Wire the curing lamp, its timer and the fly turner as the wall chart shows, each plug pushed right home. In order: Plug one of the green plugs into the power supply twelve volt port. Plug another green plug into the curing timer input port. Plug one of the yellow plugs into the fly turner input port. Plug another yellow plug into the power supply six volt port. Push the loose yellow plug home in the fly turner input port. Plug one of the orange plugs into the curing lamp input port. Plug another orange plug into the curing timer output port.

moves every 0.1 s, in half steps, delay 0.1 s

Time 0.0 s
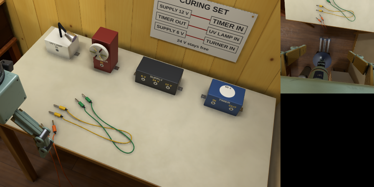C551 R425668341500600500593500464176e385509259

hold
B504500500
B516500500
B531500500
B545500500
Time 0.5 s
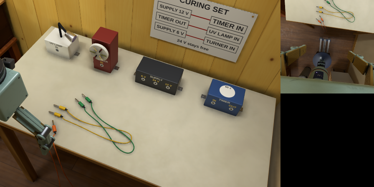C551 R427668345500600501593500464176e385509261

B553500499
B555500499
B551500499
B542500500
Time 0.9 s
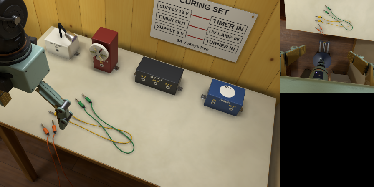C551 R435668365500600500593500464176e393509280

B528500500
B512500500
hold
hold
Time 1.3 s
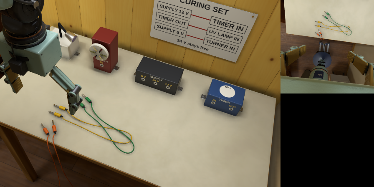C551 R439668374500600499593500464176e398509293

hold
hold
hold
R503514512500494500460
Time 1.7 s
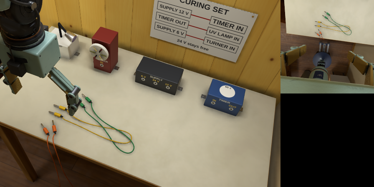C551 R438668374500600500593500464176e398509292

R510528528500486500460
R516550548503476499460
R518564563503468499460
R524578576504462500460
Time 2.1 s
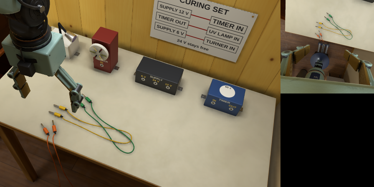C551 R441675380500600500597500476145e401512299

R527588584505458498460
R530590587507456499460
R529590589509456500460
R530590587509456500460
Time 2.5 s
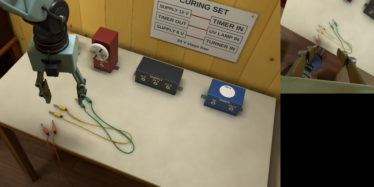C551 R446693398499600501600501506087e410522319

R530590587509456500460
R530592587511456500461
R531592588511456500500
R530592587511456500500
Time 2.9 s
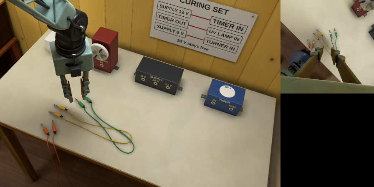C551 R452712415496600504593502537029e420537339

R530590587509456500500
R527586577509460500500
R523578567509464500500
R516564544509474500500
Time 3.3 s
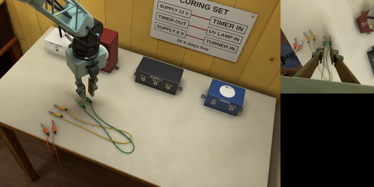C551 R458730432493600504578503563026e428556356

R507548525509482500500
R502524510
hold
R502498501503500499500
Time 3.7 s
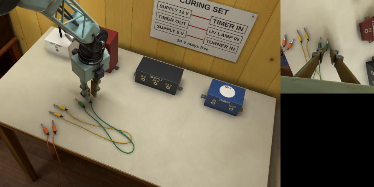C551 R459739437492599506570501571026e432565363

R500498500
hold
R498502499
R496512500
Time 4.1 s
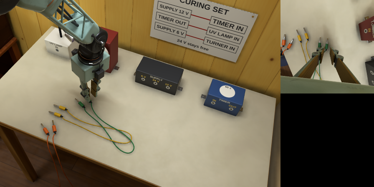C551 R459738437492599507570500572026e432564362

R494524499500498500500
R493534501500496500500
R495534502
R495528502
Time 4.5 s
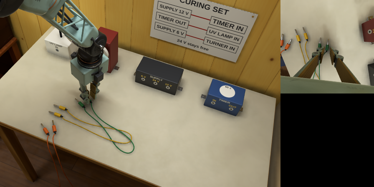C551 R458743437492599507569500573026e432567364

R497520501
hold
hold
hold
R500502500500500500474
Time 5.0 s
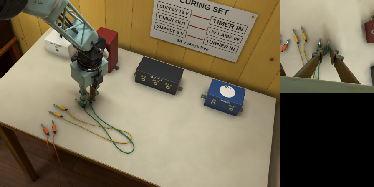C551 R458747437492599507569500573026e433569366

hold
hold
hold
hold
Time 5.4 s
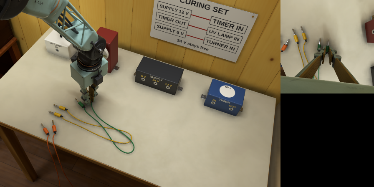C551 R458747437492599507569500573013e433569366

hold
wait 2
R503482499500502500500
R507462499500508500500
R521438496500520500500
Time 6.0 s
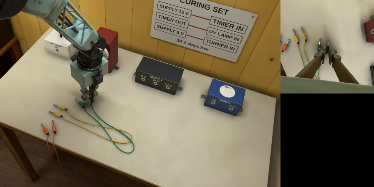C551 R458745437492599507569500572013e433569366

R544432495500532500500
R581454494499540502500
R612484494499544502500
R627508494499546502500
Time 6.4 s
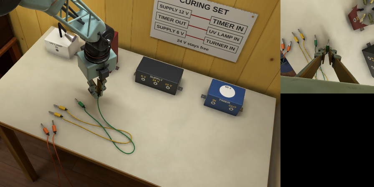C551 R470733436494599509585500553013e435562359

R628506493501548498500
R629504495502548496500
R629506495500548496500
R629506495500548496500
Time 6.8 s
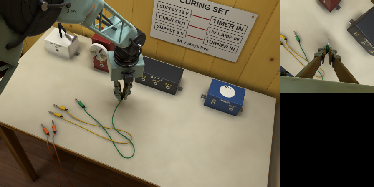C551 R496735435496599510598502522013e449568356

R629504495501548494500
R629504495502548495500
R623506497502546496500
R610512509500542496500
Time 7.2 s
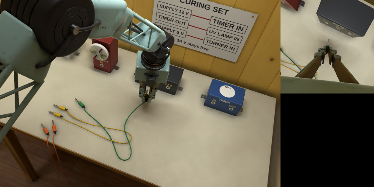C551 R522735434499600510599502488013e462577354

R585516524500536496500
R554518532501526494500
R527516529502516495500
R509510519
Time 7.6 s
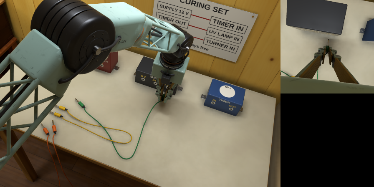C551 R538738438502600509594501465013e471589355

hold
hold
hold
R501502507
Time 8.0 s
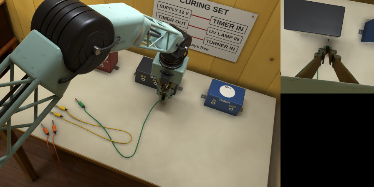C551 R538738439504599510593500464013e470590356

R504500515
R506500522
R507500525
R510502528501500498500
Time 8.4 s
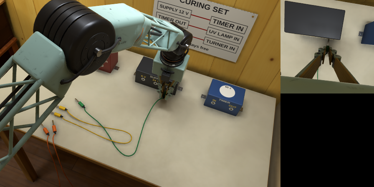C551 R539738442503600509593500464013e471592358

R511500531
R511500531
R510502528
R511502529
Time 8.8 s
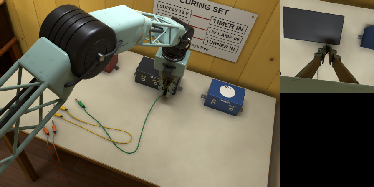C551 R541739447502600506593500464013e471599361

R507500523
R504498515
hold
hold
R500498504
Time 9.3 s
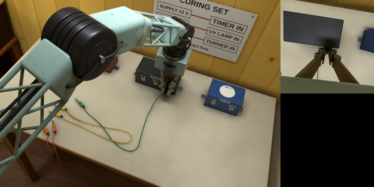C551 R542739449503600508593500464013e472601362

R498498499504500500513
hold
R498498499503500499500
hold
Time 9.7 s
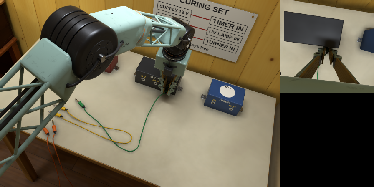C551 R542739449503600509593500464023e472600361

hold
hold
hold
hold
hold
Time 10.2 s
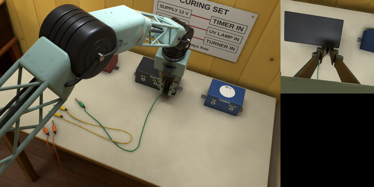C551 R542739449504599510593500464026e471599361

R495484491500496500500
R486466483500492500500
R457456473500482500500
R429462469500470500500
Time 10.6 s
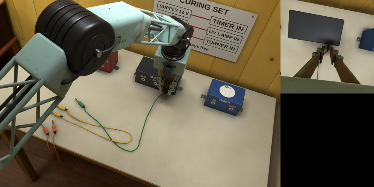C551 R540734447504599511595500468026e470595359

R399480471497460501500
R380492474497456501500
R370504478497454503500
R369502475497454503500
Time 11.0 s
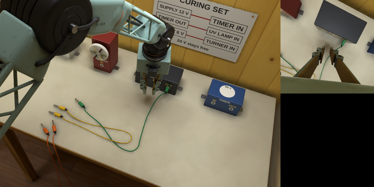C551 R518731441502599512600498495026e460578356

R370502478497454503500
R370504478497454503500
R370504478496454505500
R370504478496454505500
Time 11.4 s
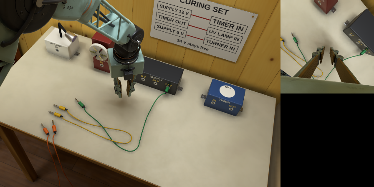C551 R492731436500599511596497528026e447566355

R370504478496454505500
R373504477496454505500
R380508480498456505500
R394512482498462505500
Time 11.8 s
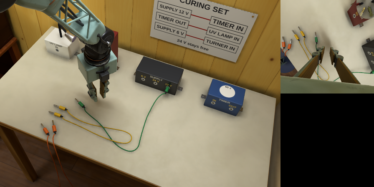C551 R465732431496599509582498557026e435559356

R426522489498472504500
R458528497498480504500
R484524502
R495510502
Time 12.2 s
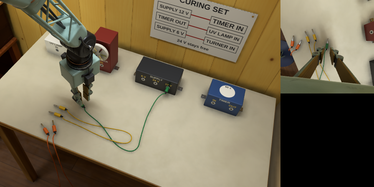C551 R452737429494600508570498572026e427557358

hold
R500500500499500502500
hold
hold
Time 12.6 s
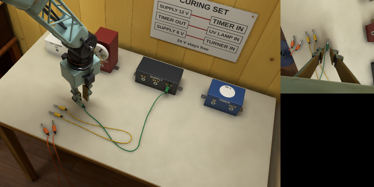C551 R452737430493599507570500572026e428558359

R498514499
R497528501
R495540502
R497538503
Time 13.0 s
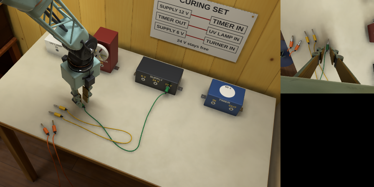C551 R451741430492599507570500572026e428560360

R497530503
R499520502
R499510502
R500502500
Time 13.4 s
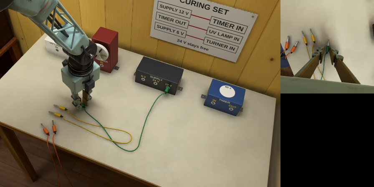C551 R451747430492599507570500572026e429565364

hold
R500500500500500500474
R500500500
hold
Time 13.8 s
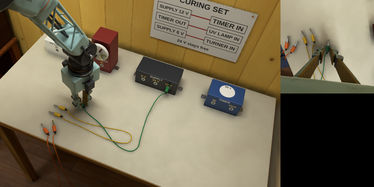C551 R451747430492599507570500572023e429565364

hold
hold
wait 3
R503482499500502500500
R507460499500506500500
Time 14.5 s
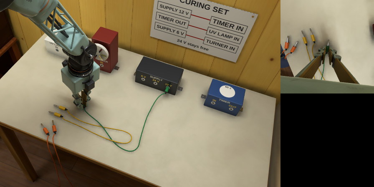C551 R451747430492599507570500572013e429565364

R524436495501512498500
R547434492501520498500
R583454486501526498500
R614484484501528498500
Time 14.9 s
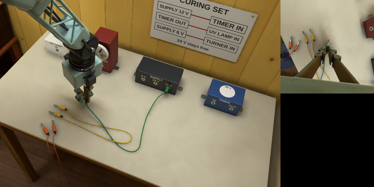C551 R456736429494599509575498566013e429558358

R628504486501528498500
R631504485502530496500
R631502485503530493500
R631504485503530493500
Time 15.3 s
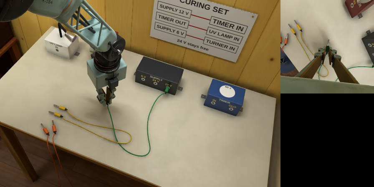C551 R480734426496599510587499549013e442560353

R629502484501530492500
R629502484501530492500
R629502484501530492500
R631502485501530492500
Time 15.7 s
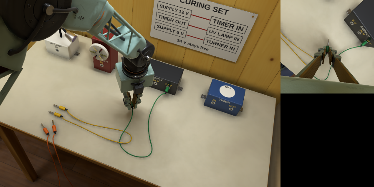C551 R507734423500599511596496529013e455565349

R631504485500530491500
R630504487500530491500
R628504486500530491500
R628504486501530492500
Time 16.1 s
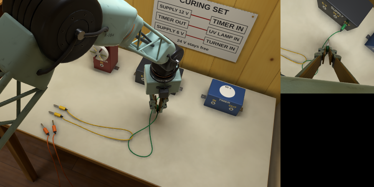C551 R533734420505599510599494508013e468573346

R630502487502530490500
R632502488502530490500
R630504487500530491500
R627506490500528491500
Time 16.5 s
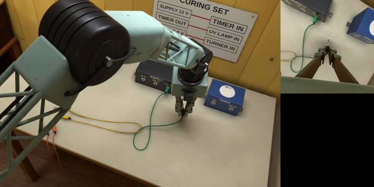C551 R560734417510599509599491487013e479584343

R612510503500526491500
R590514518500522491500
R560518528500516491500
R530518531501510492500
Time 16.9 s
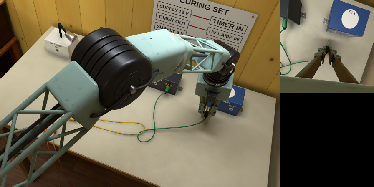C551 R582736417513599505594490469013e490601343

R512510523
hold
R499500502501500498500
hold
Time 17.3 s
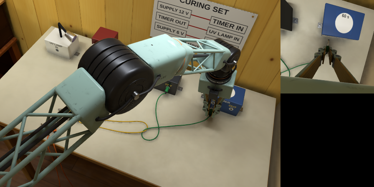C551 R587738421516599505593486465013e491607346

hold
hold
hold
R501502507
R504502515
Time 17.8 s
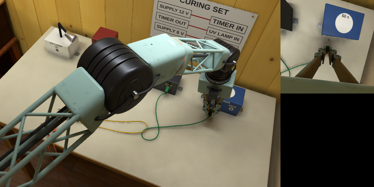C551 R586738421516599505592486464013e491607346

R506502520
R508500526
R511498529
R514498532
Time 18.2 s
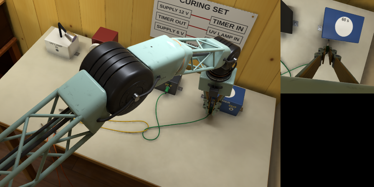C551 R588738424516599504592487464013e491612348

R516502538507500494500
R512498527
R510498526
R511496525
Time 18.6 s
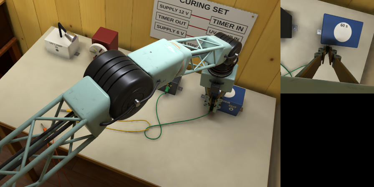C551 R589738428515599503592487464013e492620351

R506496516
hold
hold
R503496503
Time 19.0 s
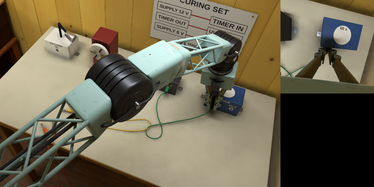C551 R590739431516599503592486464013e492624352

R501496498503500497513
hold
hold
hold
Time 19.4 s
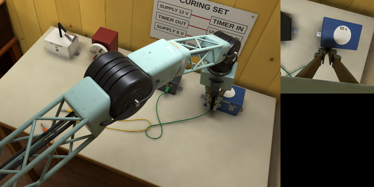C551 R590739431517598504592485464015e492621352

R499500497
hold
hold
hold
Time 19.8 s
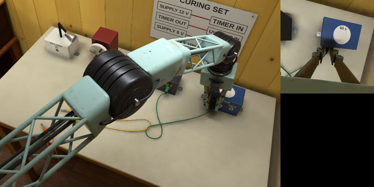C551 R590738430517598504592486464026e492620351

hold
R492484492502496501500
R482468486502492501500
R454454480502480501500
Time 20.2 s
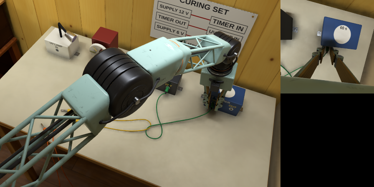C551 R589737430517598505593486465026e492618351

R427462481501470503500
R400476485500460504500
R380490489502454505500
R370502493501452507500
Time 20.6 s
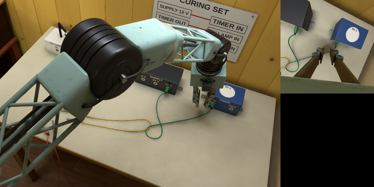C551 R573730426515598511598486487026e484596346

R367502494501452507500
R371502496500452509500
R371504496500452511500
R371504496500452511500
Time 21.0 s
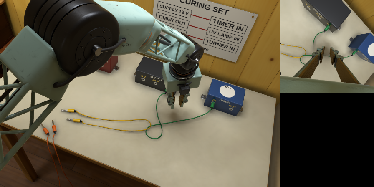C551 R546731425509598517597487521026e473578344

R370504498498452510500
R369502495498452510500
R370504498498452510500
R370504498497450512500
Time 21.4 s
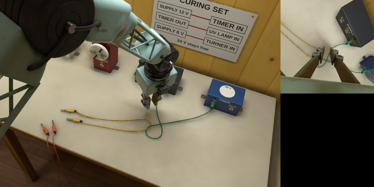C551 R519731424500598518585490552026e463568344

R369504500497450512500
R371504500497452512500
R369504500498452510500
R371506500498452510500
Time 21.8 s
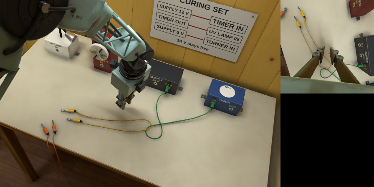C551 R493732423491598516562493578026e453562347

R369504500496450509500
R369504500496450509500
R368504501496452509500
R377506501494456508500
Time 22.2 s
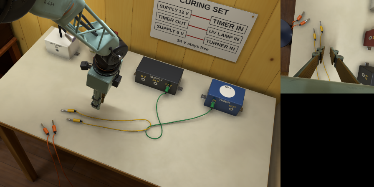C551 R466732423483598509532496595026e442558351

R391510500494458508500
R420520502497468507500
R453528503498478505500
R480524502498488505500
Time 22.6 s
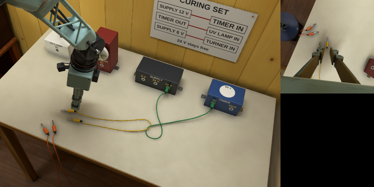C551 R446735423480598502506499600026e432558357

hold
hold
hold
R497514503
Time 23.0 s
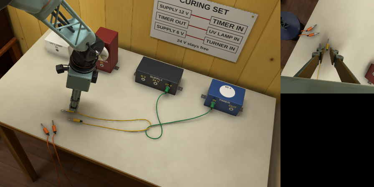C551 R445737423478597500503500600026e432561359

R493526501
R488538501
R489538500
R493530501
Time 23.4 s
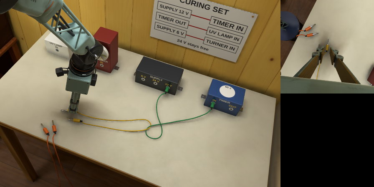C551 R443743423477597500503501600026e432563361

R496520500
hold
hold
R500502500
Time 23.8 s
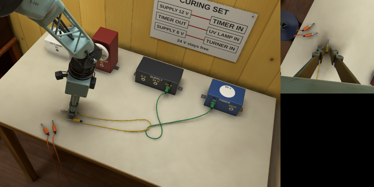C551 R442746423477597500503500600026e432566364

R500502500500500500474
hold
hold
hold
hold
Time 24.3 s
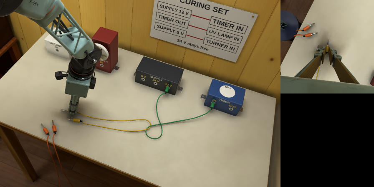C551 R442747423477597500503500600013e432566364

hold
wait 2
R502482501496508500500
R505464502489516500500
R508452506480530502500
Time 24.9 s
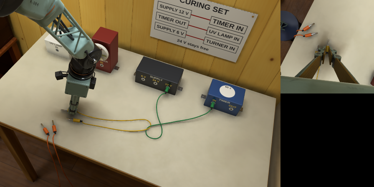C551 R442746423477597500505501600013e432566363

R510454513473540506500
R514462523469546511500
R519472532468548512500
R521488542470548513500
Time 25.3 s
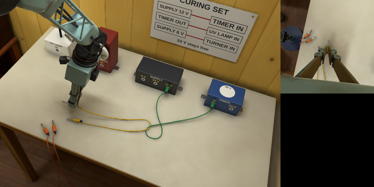C551 R444736426474596491530517594013e432566363

R521500546473546517500
R523506547477546518500
R523508547480546522500
R522508545481548522500
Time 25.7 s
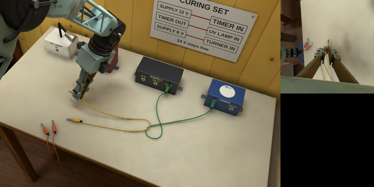C551 R449734435460590483556539573013e441581370

R523508543483548523500
R521508542484546526500
R523506543488546527500
R521508542490546528500
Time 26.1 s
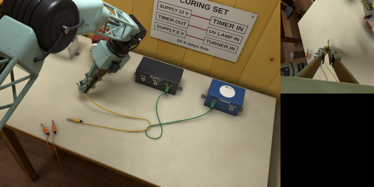C551 R453735443443581486569556546013e452597374

R521506537493546530500
R521506537496546529500
R521506537496546529500
R521506537498546530500
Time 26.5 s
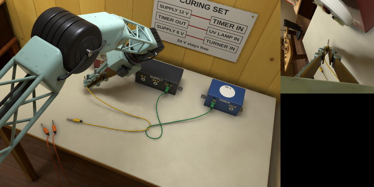C551 R458736451427569500567571520013e464610372

R519508537500546530500
R520510535502546529500
R518512534503546528500
R516514533506546527500
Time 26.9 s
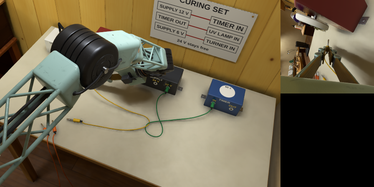C551 R462737459419554522555584499013e473618369

R514514532508544526500
R513516530507538523500
R511516525505532518500
R507512514504518511500
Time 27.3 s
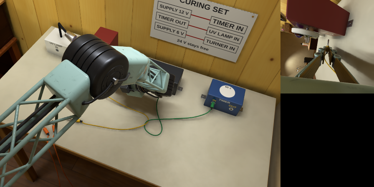C551 R465740466420538547537592489013e479622365

R502504505503508503500
R502502501
hold
hold
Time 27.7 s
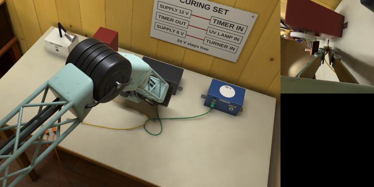C551 R465741467423533554532594488013e480623364

hold
R501500507
R503502514
R506502520
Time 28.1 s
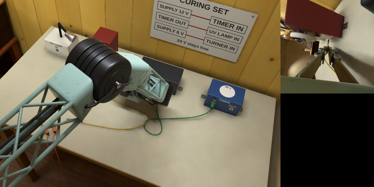C551 R466741468423533554532594488013e480623365

R509502524
R512500527
R511500529
R510500528
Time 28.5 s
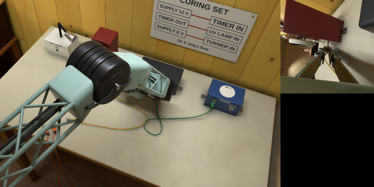C551 R468742473422534553532594487013e479627366

R510502528
R510502526
R508502521
R505502513
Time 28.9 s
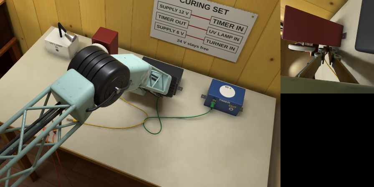C551 R469742477422533552532594488013e479632368

hold
hold
R502502505
R500502500500504500513
R499502497
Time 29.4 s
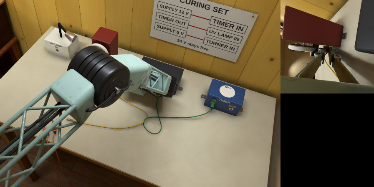C551 R469742477422533553532594488013e479632368

hold
hold
hold
hold
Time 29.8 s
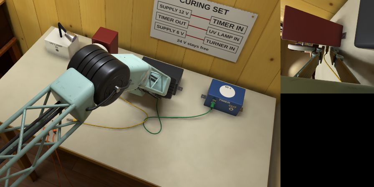C551 R469742477423533554531594488026e479631367

hold
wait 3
R507494484499496497500
R515488470499490493500
R518482458496476485500
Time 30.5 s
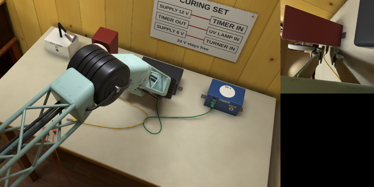C551 R469742476422534553532594488026e480630367

R511484455493464477500
R501488452492458474500
R496490450492456473500
R489494451494454473500
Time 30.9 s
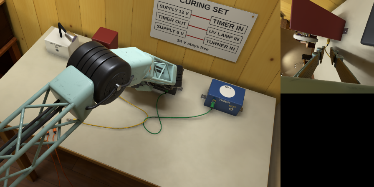C551 R472738466419546536547588493026e479627366

R482492451497454472500
R478494451498454471500
R476492450499454471500
R475496448502454470500
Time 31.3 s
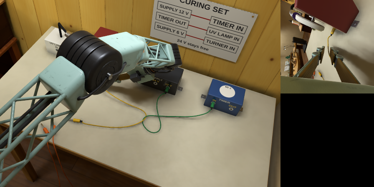C551 R469737456422562511562578508026e473620369

R475496448504454471500
R474494445505452469500
R474494445505452469500
R472492444508452471500
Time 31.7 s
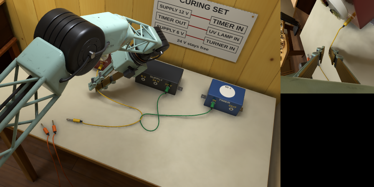C551 R464736445435575493570564532026e463606371

R473494442511452470500
R474494440513452471500
R473492438514452473500
R473492436516452474500
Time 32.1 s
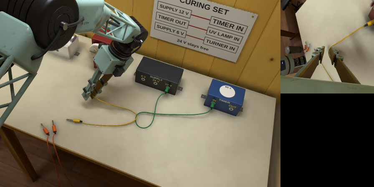C551 R459735434454587483566546559027e450587370

R472494433519454476500
R473492432521454477500
R476492430522452479500
R479492434523452482500
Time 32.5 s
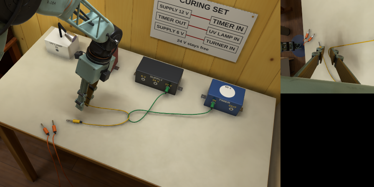C551 R453735421474596486549525584027e437567362

R485496443524454484500
R491512466520460489500
R497526488516468494500
R500524500508480497500
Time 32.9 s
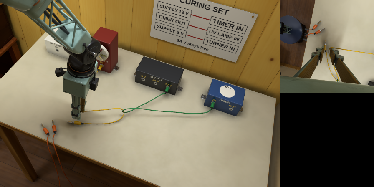C551 R451734411488599499521504598028e430553353

R499510497
hold
hold
hold
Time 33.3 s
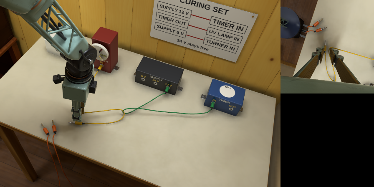C551 R451738411490599502513500599027e430554353

hold
hold
hold
R505510489500496500500
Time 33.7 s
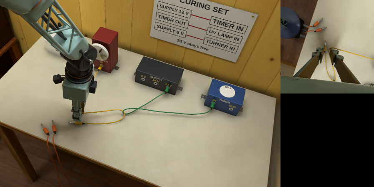C551 R451738411490599501513500599027e430554353

R511522481500492500500
R507536479499490502500
R500542485499492502500
R497538492
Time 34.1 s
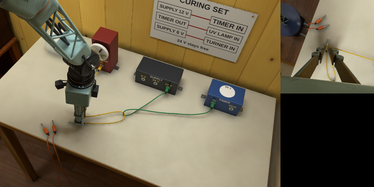C551 R452742408490599501508500600028e432556354

R496526494498498499472
R496514494
hold
R499504493499500502500
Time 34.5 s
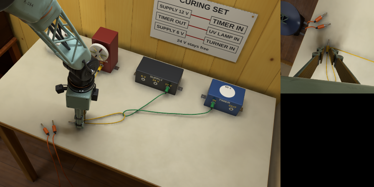C551 R452747408490600501507500600019e434559357

hold
hold
R499500502
hold
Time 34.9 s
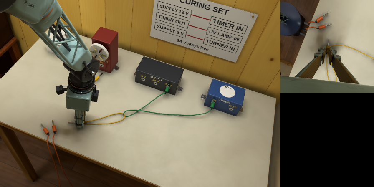C551 R452747407489599501507500600013e434559357

hold
hold
R502480501500508500500
R507458503500518500500
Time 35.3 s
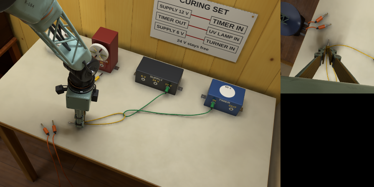C551 R452747408489599501507500600013e434559357

R522438510500538500500
R541436522500554500500
R562458538499566502500
R578486552499568502500
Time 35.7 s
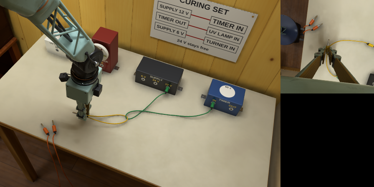C551 R457735411490599504537500593013e433553351

R588506558500568500500
R588504558501570498500
R588504558502570496500
R586504557502570496500
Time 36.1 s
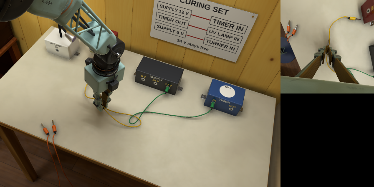C551 R475734422492599506577502564013e441559352

R588506558504570495500
R588504558502570495500
R588504558502570495500
R585506559502568496500
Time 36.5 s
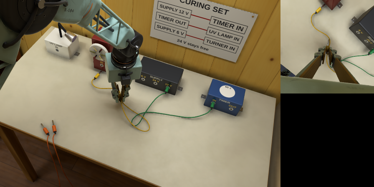C551 R493735434496600509598502519013e448567356

R577510564504566495500
R566516564502562495500
R544518554502548495500
R525518542502530495500
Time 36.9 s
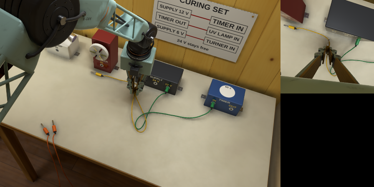C551 R508737446501600508596502473013e454579361

R509510524504514495500
hold
hold
hold
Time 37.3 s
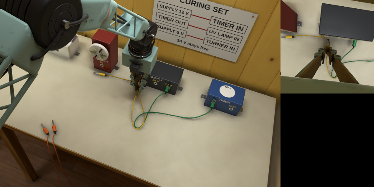C551 R510738450504599509593500464013e454584364

hold
hold
hold
hold
R501502507503500499500
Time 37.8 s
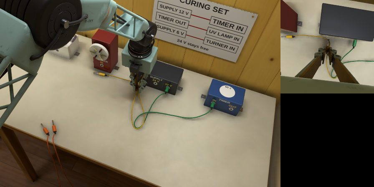C551 R510738450504599510593500464013e454583364

R505502513505500498500
R508502521
R511500525503500499500
R511500529
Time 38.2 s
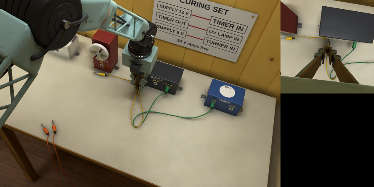C551 R511739453504599512593500464013e454584364

R512500532
R511500529
R510500526
R510500526
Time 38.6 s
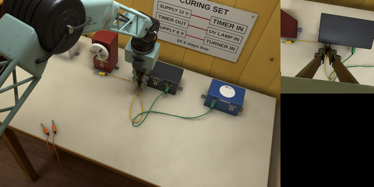C551 R513739457504599511593500464013e455589367

R508500521
hold
R505500513
hold
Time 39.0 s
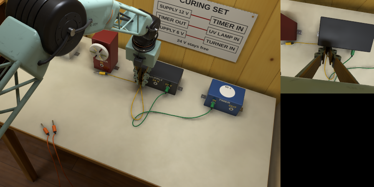C551 R514739460504599511593500464013e455591368

hold
R503500503
R499500497503500499513
R499500497503500499500
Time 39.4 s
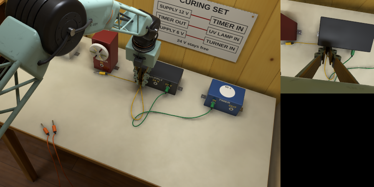C551 R514739460504599511593500464013e455591368

R499498497
hold
hold
hold
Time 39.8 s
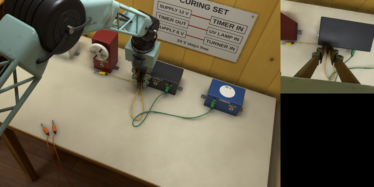C551 R514739460505599512593500464026e455589367

hold
R499480497
R496458494500496500500
R493438490498480499500
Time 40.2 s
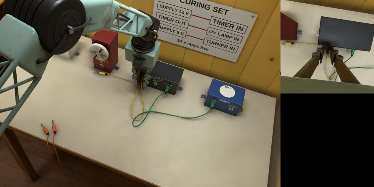C551 R514738459505599512593500464026e455588367

R490438489497460501500
R476446490495442502500
R461458494495434502500
R445476500493430501500
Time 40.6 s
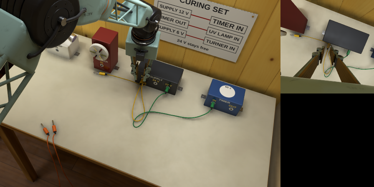C551 R511726457502599512599499489026e453581363

R439496506493430501500
R442512518494430499500
R448520530494430499500
R464528543494430499500
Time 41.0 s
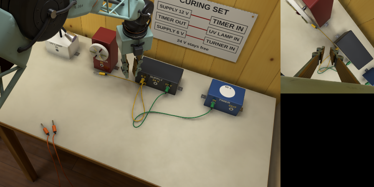C551 R499723458498600508592499538026e448579365

R477534549495430498500
R486542551497432497500
R492546544497434497500
R497550531499440497500
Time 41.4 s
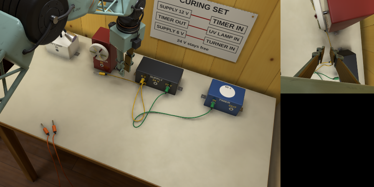C551 R494730468497600502562500578026e446591374

R496548518501452498500
R499528506503472497500
R501510503
hold
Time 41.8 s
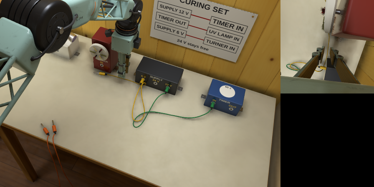C551 R493739472498600500532501595026e445601379

hold
R500514500500500500500
R501526503
R501538503
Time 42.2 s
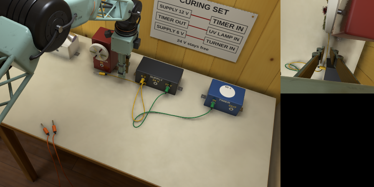C551 R493739472498600501531500595026e445600379

R502536501500498500500
R500530500
R502520501
R500508500
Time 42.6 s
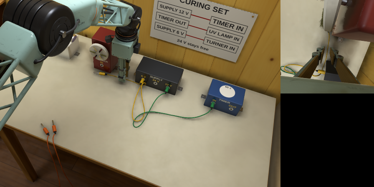C551 R493746473498600500530500595026e446605381

hold
hold
R500502500500500500490
R500502500500500500490
R500502500500500500490
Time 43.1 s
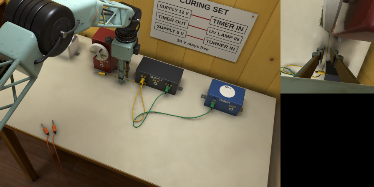C551 R493747473499600501530500595026e446605381

hold
hold
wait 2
R500502500500500500482
hold
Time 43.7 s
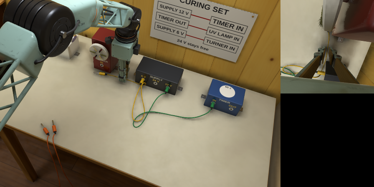C551 R493747473498600501530500595016e446605381

hold
hold
hold
hold
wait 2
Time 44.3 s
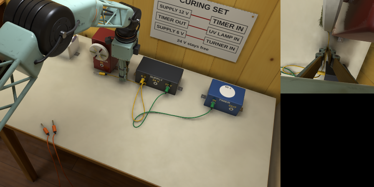C551 R493747473499600501530500595003e446605381

hold
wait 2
R496496489
R489494475500504500500
R482490457500518500500
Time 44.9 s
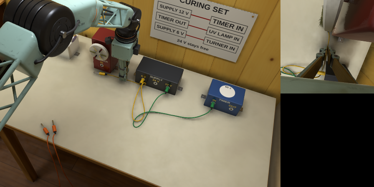C551 R493747472498600500530500595003e446605381

R476488446500534500500
R471492437499544502500
R466494433497550503500
R464500432497554503500
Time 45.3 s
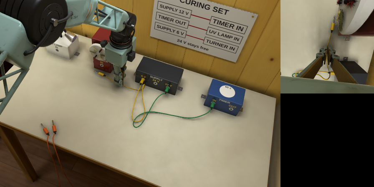C551 R488745462499600503549498587003e444592375

R462498431497554503500
R462498431497554501500
R464502432497552503500
R466504437495548502500
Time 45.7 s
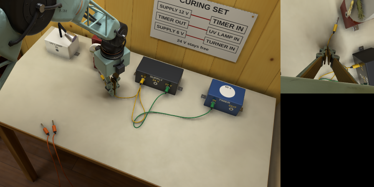C551 R481745448500600503579498561003e441579369

R471506446497542503500
R477506462497530503500
R487506475497518501500
R492502488
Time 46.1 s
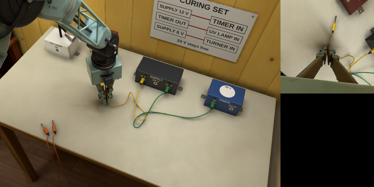C551 R475747436500600503594499535003e438573366

R497500497497502501500
R500500500
hold
hold
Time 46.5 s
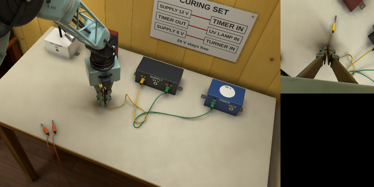C551 R474747435499600501595500532003e438572366

hold
hold
R500500500500500500523
hold
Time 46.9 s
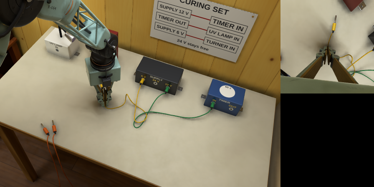C551 R474747435499600502595500532003e438572366

hold
hold
R500496500
R500482500
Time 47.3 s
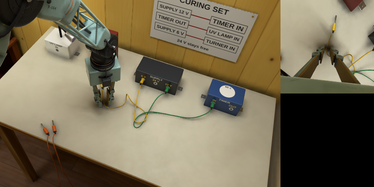C551 R474747435499600501595500532026e438572366

R500464504504500502500
R496450529512500503500
R491450555519500506500
R486470577521502507500
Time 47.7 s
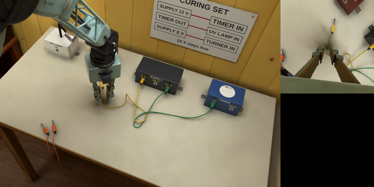C551 R474741437499600505595500532026e437568363

R485494583520502509500
R486508572518500508500
R491506551515500506500
R496502524
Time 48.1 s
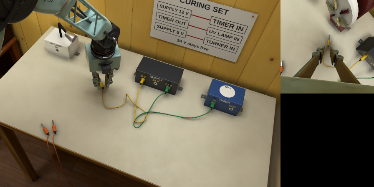C551 R471737452494598517595500531026e437570364

R498502510
hold
hold
R500516504500500500500
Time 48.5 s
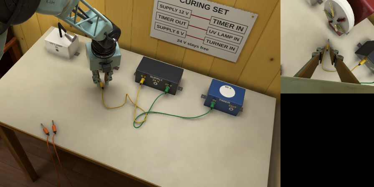C551 R470737456493598521595500531026e437571365

R499528508496500498500
R497540512495500498500
R496538509
R498530505
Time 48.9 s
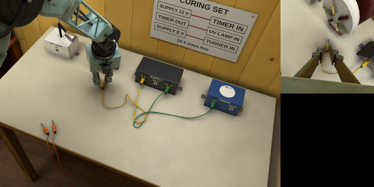C551 R470742457493598519595500531026e438575368

R498520504
R498508504
hold
hold
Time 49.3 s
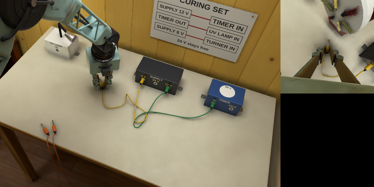C551 R470746458494598518595500531026e438578370

R500502500500500500490
R500502500500500500490
R500502500500500500490
R499502502500500500483
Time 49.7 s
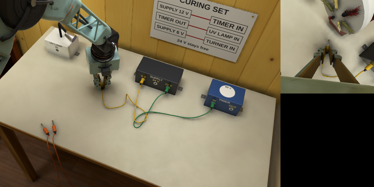C551 R470747458494598518595500531016e438578370

hold
hold
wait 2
R501486498499504506500
R503472499496508514500
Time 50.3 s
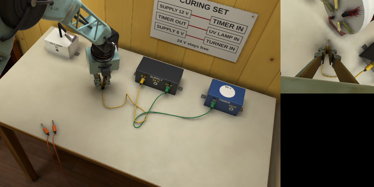C551 R469747458494598518595500531013e438578370

R505464498493514525500
R507466499491520535500
R510468498492524544500
R505468498494524548500
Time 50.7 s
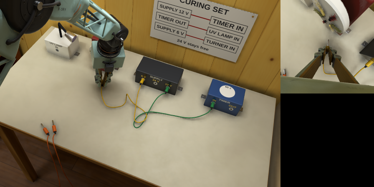C551 R470741458482597515597514521013e443579368

R499478502497524547500
R490484507499524548500
R483494510501524546500
R480504511503524547500
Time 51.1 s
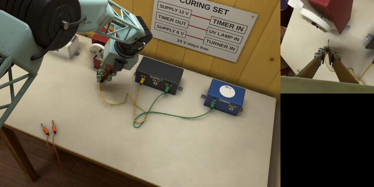C551 R470735458457589516590543503013e455587367

R475508511506524546500
R475510511506524546500
R479510513508524547500
R486514516510524546500
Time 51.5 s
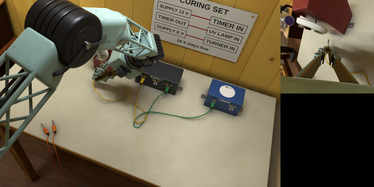C551 R465736460437573526573567490013e464598366

R497516521513526545500
R507518523514526543500
R512520523514522539500
R511518520512518532500
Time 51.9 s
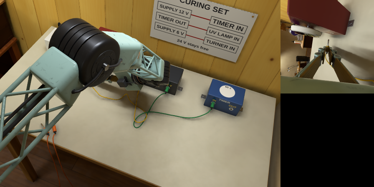C551 R464739464424551541549586485013e474613365

R506510511509512519500
hold
R500500500
hold
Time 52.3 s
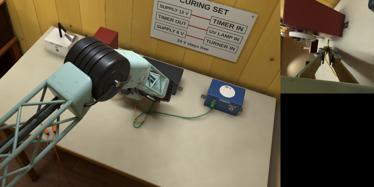C551 R465741467422536551535593487013e479623365

hold
hold
R503500508
R506502516
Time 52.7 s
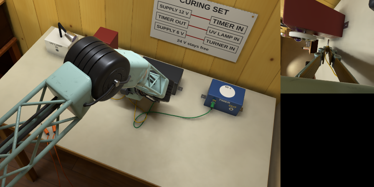C551 R465741467422537551535593487013e479623365

R508502521
R508500526
R511498529
R511500529
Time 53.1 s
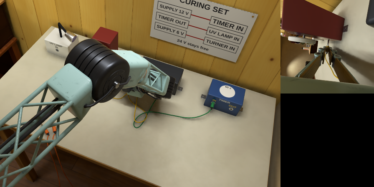C551 R467741471421537550535593487013e479626366

R512502527
R510500526
R509500524
R508500521
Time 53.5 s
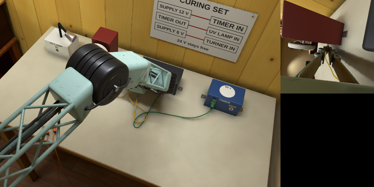C551 R468741476421537549535593487013e479631368

hold
hold
R503502503
R501500498501504498513
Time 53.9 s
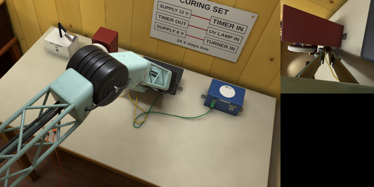C551 R469741477421537549535593486013e479632368

R499500497
hold
hold
hold
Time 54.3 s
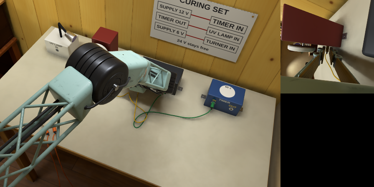C551 R469742477422537550535593486025e478630368

hold
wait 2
R514494489
R530484476
R551468459
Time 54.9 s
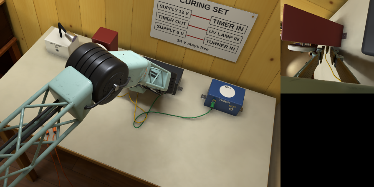C551 R469741476422537551535593486026e479630368

R554454447499498497500
R529438439495490487500
R494428434490480474500
R458440427485472465500
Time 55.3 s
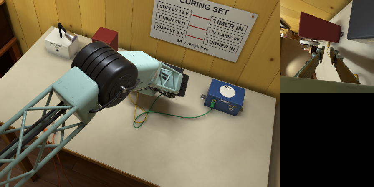C551 R479733466423540550538591486026e483620360

R443464416485468460500
R433486409485468459500
R430494406486468457500
R429498408488468458500
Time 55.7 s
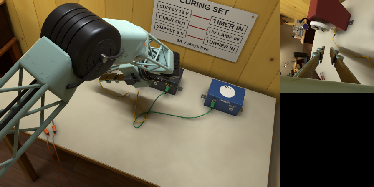C551 R469724449429562534562578489026e472592356

R429500408488468458500
R427502407489468456500
R426502404490468454500
R424504404491468455500
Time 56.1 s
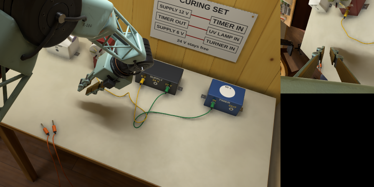C551 R454724430444581519582557499026e454568352

R424504404493468456500
R423506401496470455500
R424510404500472456500
R431530418501472459500
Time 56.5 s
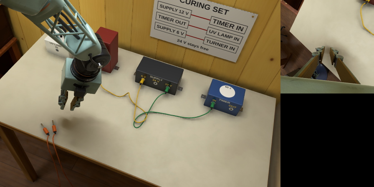C551 R440725410469594510594530516026e433547345

R442552438502474461500
R462560466500480470500
R480548487500488480500
R492528499
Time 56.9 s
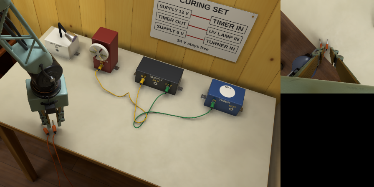C551 R428734397493599511595504532026e417541345

hold
R499502497498498499500
hold
hold
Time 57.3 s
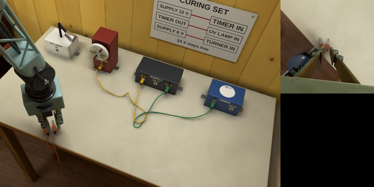C551 R427737397496599510594500535026e415543348

R502514501
R503528503
R502538505
R500536504
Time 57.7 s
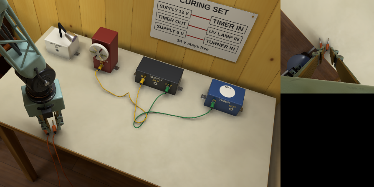C551 R428740397496599510594500535026e416545351

R499530502
R499522502
hold
hold
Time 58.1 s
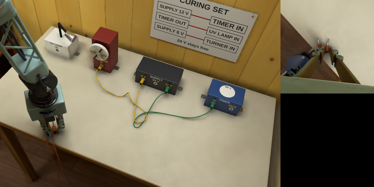C551 R428747397496599509594501535026e418550355

R500502500500500500474
hold
hold
hold
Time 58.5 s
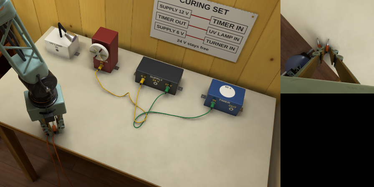C551 R428747397496599509594500535018e418550355

hold
hold
hold
hold
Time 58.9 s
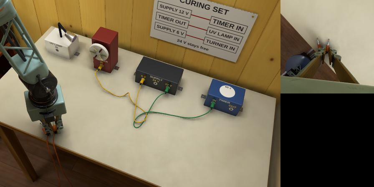C551 R428747397496599509594500535013e418550356

R502482501500502500500
R500462504500506500500
R495438517500512500500
R487434540500516500500
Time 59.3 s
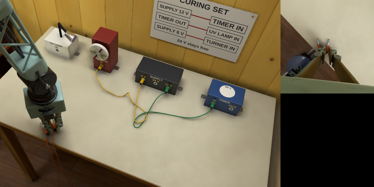C551 R428742398496599510595500532013e417548353

R478454575498522499500
R470486605498524499500
R463506624500524500500
R463506626502524501500
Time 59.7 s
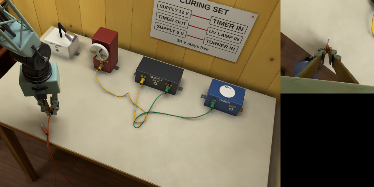C551 R423734415498600508599500517013e409545352

R463502626504526500500
R463504624506526501500
R461504625506526501500
R463504626506524501500
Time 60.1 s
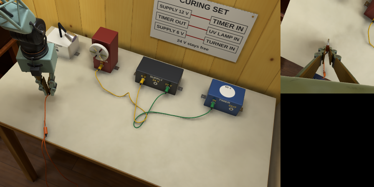C551 R416735440500600508600500498013e401554364

R463506624504524500500
R463504624506524501500
R463504624507526499500
R464506622507524499500
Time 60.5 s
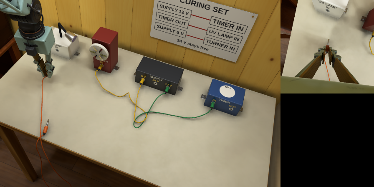C551 R408735466502600508598500481013e395566375

R478512610506522501500
R491516594506518501500
R503518567506512501500
R506516542506508501500
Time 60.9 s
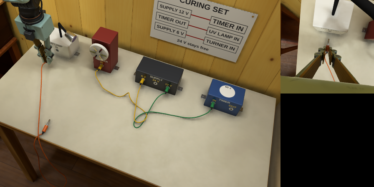C551 R404737487503600507594499466013e391581386

R507508518
R504504506
hold
hold
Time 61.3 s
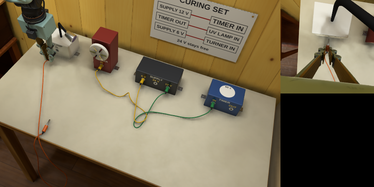C551 R405739491503599510593500464013e391585388

hold
R504500506
R507500514
R510500522
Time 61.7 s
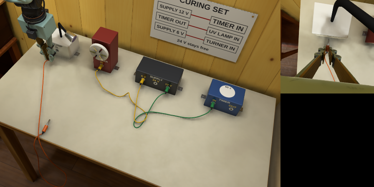C551 R405739492504599510593500464013e391585388

R511500525
R511500529
R511502529
R511502529
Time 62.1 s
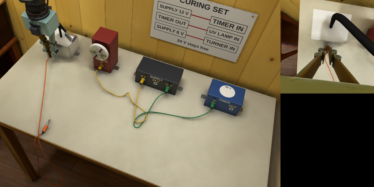C551 R407739497503600509593500464013e393590391

R510500526
R510502528
R508500521
R505502513
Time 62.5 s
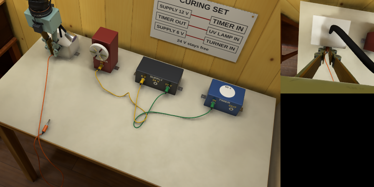C551 R409739500503600508593500464013e394594393

hold
hold
hold
R502500505
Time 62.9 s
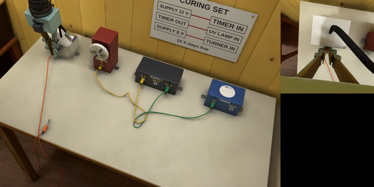C551 R409739500503600508593500464013e394595393

R499500497503500497513
hold
hold
hold
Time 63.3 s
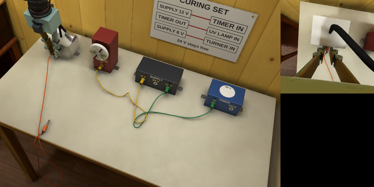C551 R409739500504599509593500464026e393593392

hold
hold
hold
R498486490
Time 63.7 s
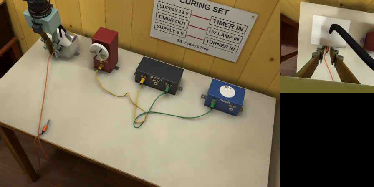C551 R409739500504599510593500464026e393593392

R495470476
R494456449
R496460424500498500500
R504476397
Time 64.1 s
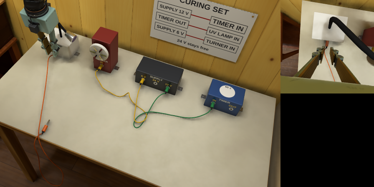C551 R408733493504599510593500464026e392585388

R511492380497496501500
R512502372
R512504372
R513502370496498500500
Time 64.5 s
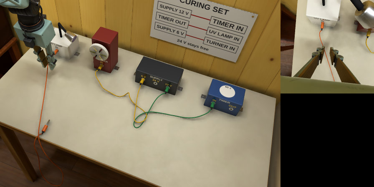C551 R409731469504599512594500466026e394567376

R513504370495496502500
R510504371493496501500
R512504372
R512504372494498499500
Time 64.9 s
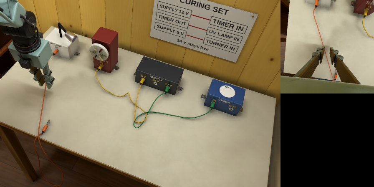C551 R412732442504599512595501468026e396554365

R512504372
R512504372493496501500
R511504374
R512506383
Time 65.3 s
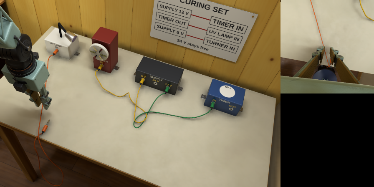C551 R414732416503599512595500470026e399544354

R509510399496498500500
R508522432
R505530463
R502526490
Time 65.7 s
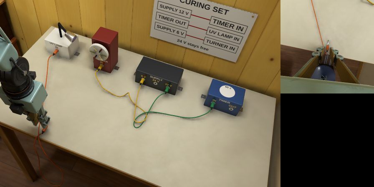C551 R416735397503599512596501471026e402540348

hold
R500500500
hold
R500502500498498499495
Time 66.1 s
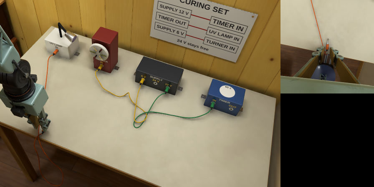C551 R416738397503599510596500471026e403542351

R502510501497498501500
R503518503495496502500
R505524504493496501500
R503526503493496501500
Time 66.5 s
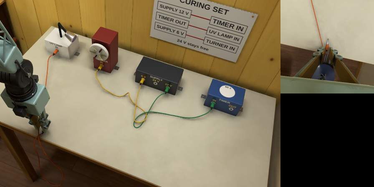C551 R416740397502600508596500473021e404543352

R501528503
R499526502
R498522499500500500500
R500514500
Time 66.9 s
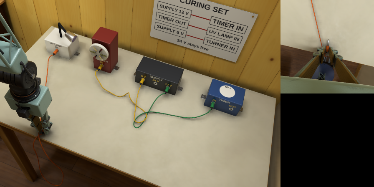C551 R416745397501600505597500475021e406548357

R500506500
R500506500500500500479
hold
hold
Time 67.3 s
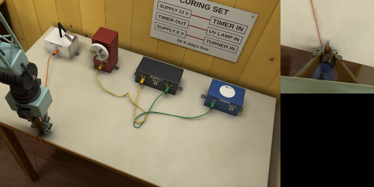C551 R416746397501600505597500475021e406549358

hold
hold
hold
hold
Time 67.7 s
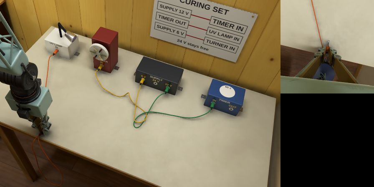C551 R416746398501600505597500475013e406550358

hold
hold
hold
hold
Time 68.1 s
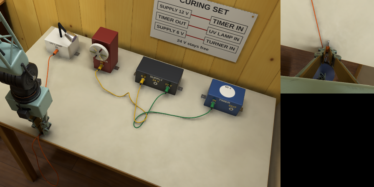C551 R416746398501600505597500475013e406550358

hold
hold
hold
hold
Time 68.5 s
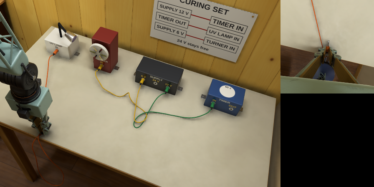C551 R416746398501600505597500475013e406550358

hold
hold
hold
hold
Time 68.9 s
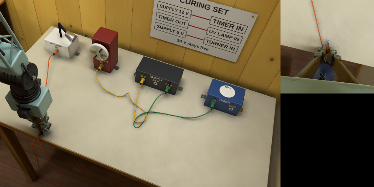C551 R416746398501600505597500475013e406550358

hold
hold
hold
hold
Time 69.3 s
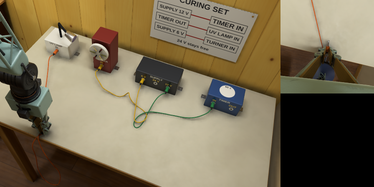C551 R416746398501600505597500475013e406550358

hold
hold
hold
hold
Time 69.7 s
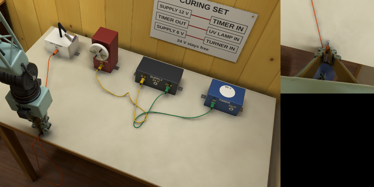C551 R416746398501600505597500475013e406550358

hold
hold
hold
hold
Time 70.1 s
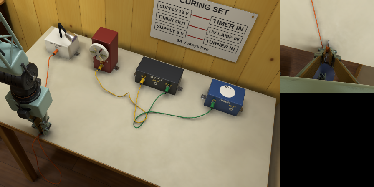C551 R416746398501600505597500475013e406550358

hold
hold
hold
hold
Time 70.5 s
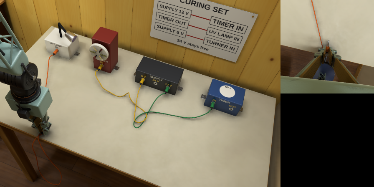C551 R416746398501600505597500475013e406550358

hold
hold
hold
hold
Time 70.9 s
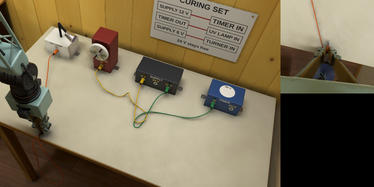C551 R416746398501600505597500475013e406550358

hold
hold
R505492502501506498500
R515480506501514498500
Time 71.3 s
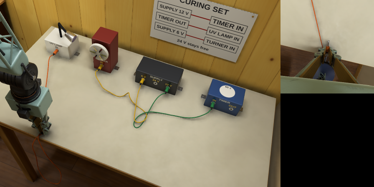C551 R416746398501600505597500474013e406550358

R530474515501534498500
R547480527500554500500
R557492534500566500500
R561500535501568498500
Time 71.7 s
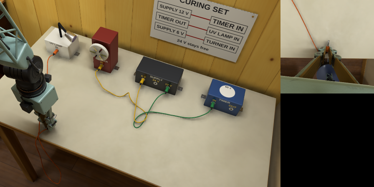C551 R424742401502600504585500447013e408548356

R555510533502564496500
R549520528502558495500
R533526519502538495500
R518524510503518497511
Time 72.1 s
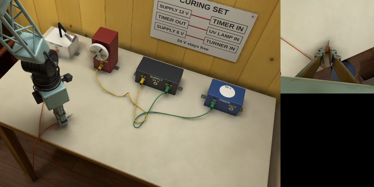C551 R434745408505600502554499416013e414552359

R505512502
hold
hold
hold
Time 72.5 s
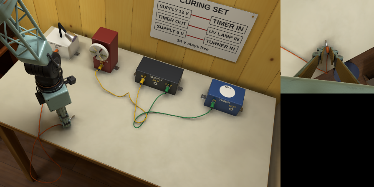C551 R436747408505600504551500414024e415555360

hold
hold
hold
hold
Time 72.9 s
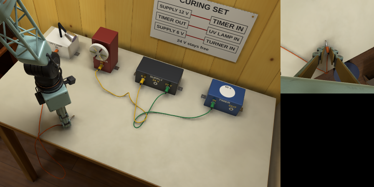C551 R436747408506600504551500414024e415554360

hold
hold
hold
hold
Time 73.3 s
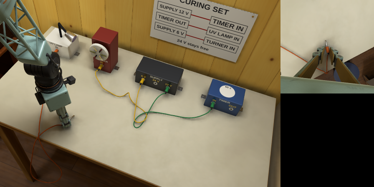C551 R436747408506600504551500414024e415554360

hold
hold
hold
hold
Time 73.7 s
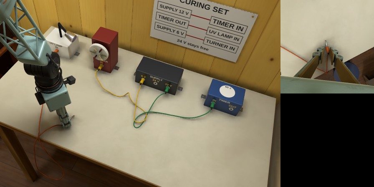C551 R436747408506600504551500414024e415554360

hold
hold
hold
hold
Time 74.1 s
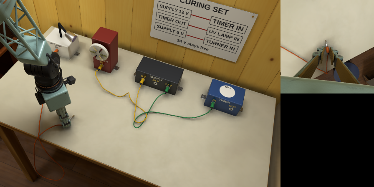C551 R436747408506600504551500414024e415554360

hold
hold
hold
hold
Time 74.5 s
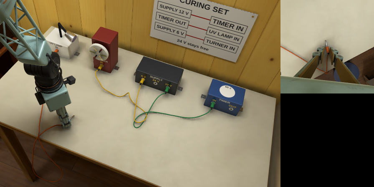C551 R436747408506600504551500414024e415554360

hold
hold
hold
hold
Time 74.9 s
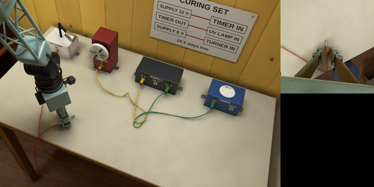C551 R436747408506600504551500414024e415554360

hold
hold
hold
hold
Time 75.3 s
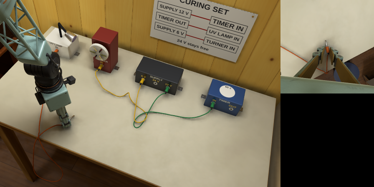C551 R436747408506600504551500414024e415554360

hold
hold
hold
hold
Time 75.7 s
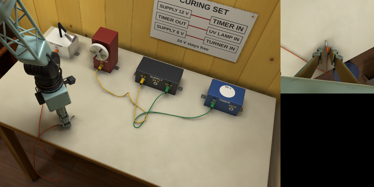C551 R436747408506600504551500414024e415554360

R499502497501482498500
R498502495502462496500
R497502492502452495500
R497502492502456496476
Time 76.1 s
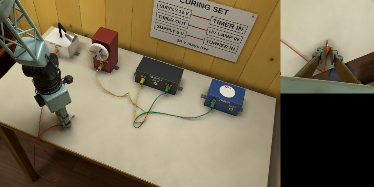C551 R435747408507600506564500424024e415554360

R499502493501472498500
hold
hold
hold
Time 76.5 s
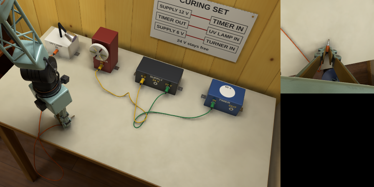C551 R435747407507599508576500435013e415553359

hold
R500480500500498500500
R503456499
R519428497497496497500
R545420498495496496500
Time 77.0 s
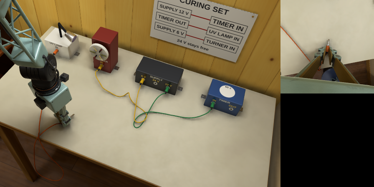C551 R435743407507599508577500436013e414550356

R583436499493494495500
R616460500492494492500
R634484502492494492500
R637490501493494490500
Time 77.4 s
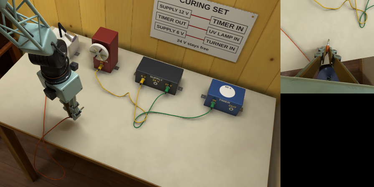C551 R450730407510599505579496439013e419544348

R640494500494494489500
R639498502495492487500
R640500500496492485500
R640502500496494485500
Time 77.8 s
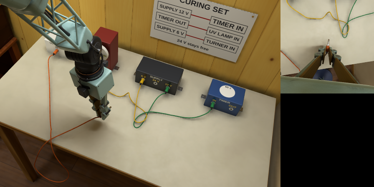C551 R478728407513599501582490444013e433548346

R640502500497494486500
R639502502497494488500
R639504502495492487500
R640502500496492485500
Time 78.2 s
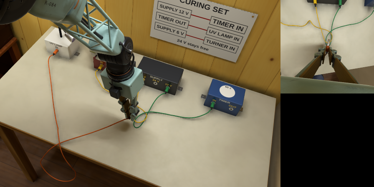C551 R506728407518598499584484448013e446555345

R642504501496492485500
R640502500497494486500
R640504500497494486500
R640504500497492486500
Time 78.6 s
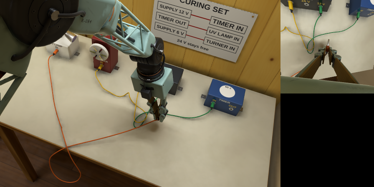C551 R534729407524597496585477453013e459565345

R640504500497492486500
R640506500497492486500
R638510499498492484500
R638514499498492484500
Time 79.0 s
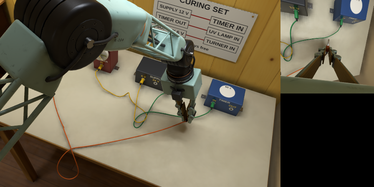C551 R562729407529596495586472459013e472576344

R640516500498492484500
R636524503498494484500
R617534512500494485500
R594538524500494485500
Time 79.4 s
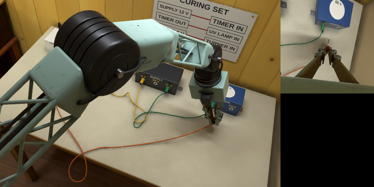C551 R589732407535594494587466464013e484593344

R563532532499494487500
R535524530
R514510519
hold
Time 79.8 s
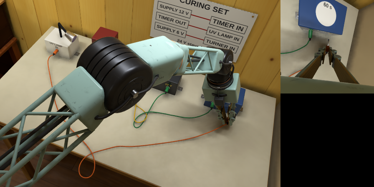C551 R603739412539592494586461467013e490608347

hold
hold
R502502510
R507502518500500500500
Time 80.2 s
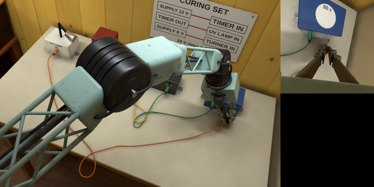C551 R604739413541591495585459467013e490608348

R510502526
R512502527
R511502529
R513502530
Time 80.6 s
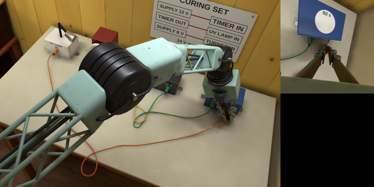C551 R605739417540591494586460467013e491614350

R511500529
R510500526
R509500524
R510500522
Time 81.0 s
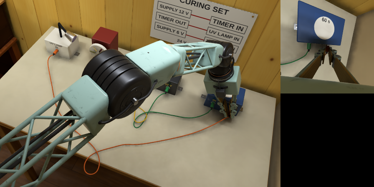C551 R607739422540591494585460467013e491621353

R506500516
hold
hold
R501500503
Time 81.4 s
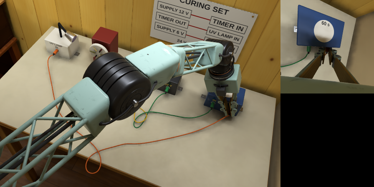C551 R608739424541591494585460467013e491624354

R498500495503498499513
hold
hold
hold
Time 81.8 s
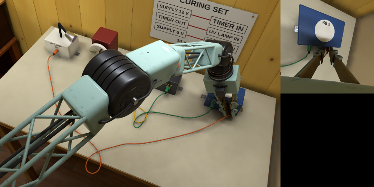C551 R607739424541591495585459467025e491621353

hold
hold
hold
R491484492
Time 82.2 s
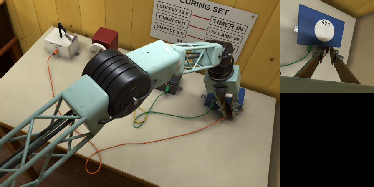C551 R607739423541591495585459467026e491621353

R480464480501500503500
R468438458503500508500
R463428436505500513500
R465418415505500518500
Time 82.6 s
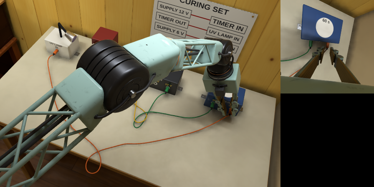C551 R604733419540591496586461467026e489609350

R472408409506502520500
R486414422506502522500
R497424442504500521500
R500444456503500519500
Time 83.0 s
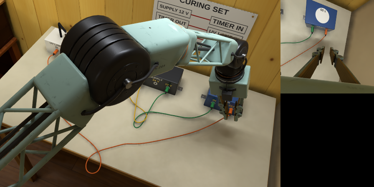C551 R598715402532595501589471465026e487586335

R496462463501502513500
R497478477
hold
hold
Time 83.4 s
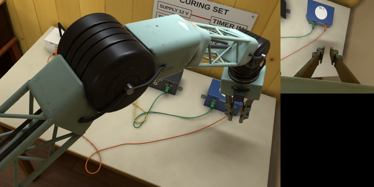C551 R598706395524597503591478464026e488580328

R501504503499500502500
R500500500
hold
hold
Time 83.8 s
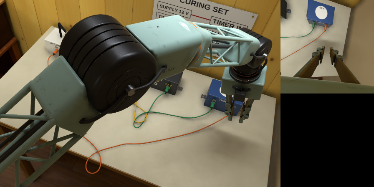C551 R598706395523597502591479464026e489581329

hold
hold
hold
hold
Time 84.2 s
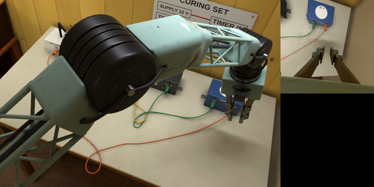C551 R598706395523597502591479464026e489581328

hold
hold
hold
hold
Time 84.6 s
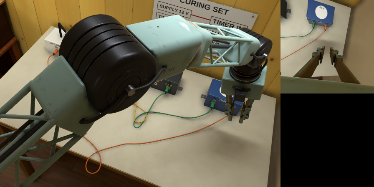C551 R598706395523597502591479464026e489581328

done
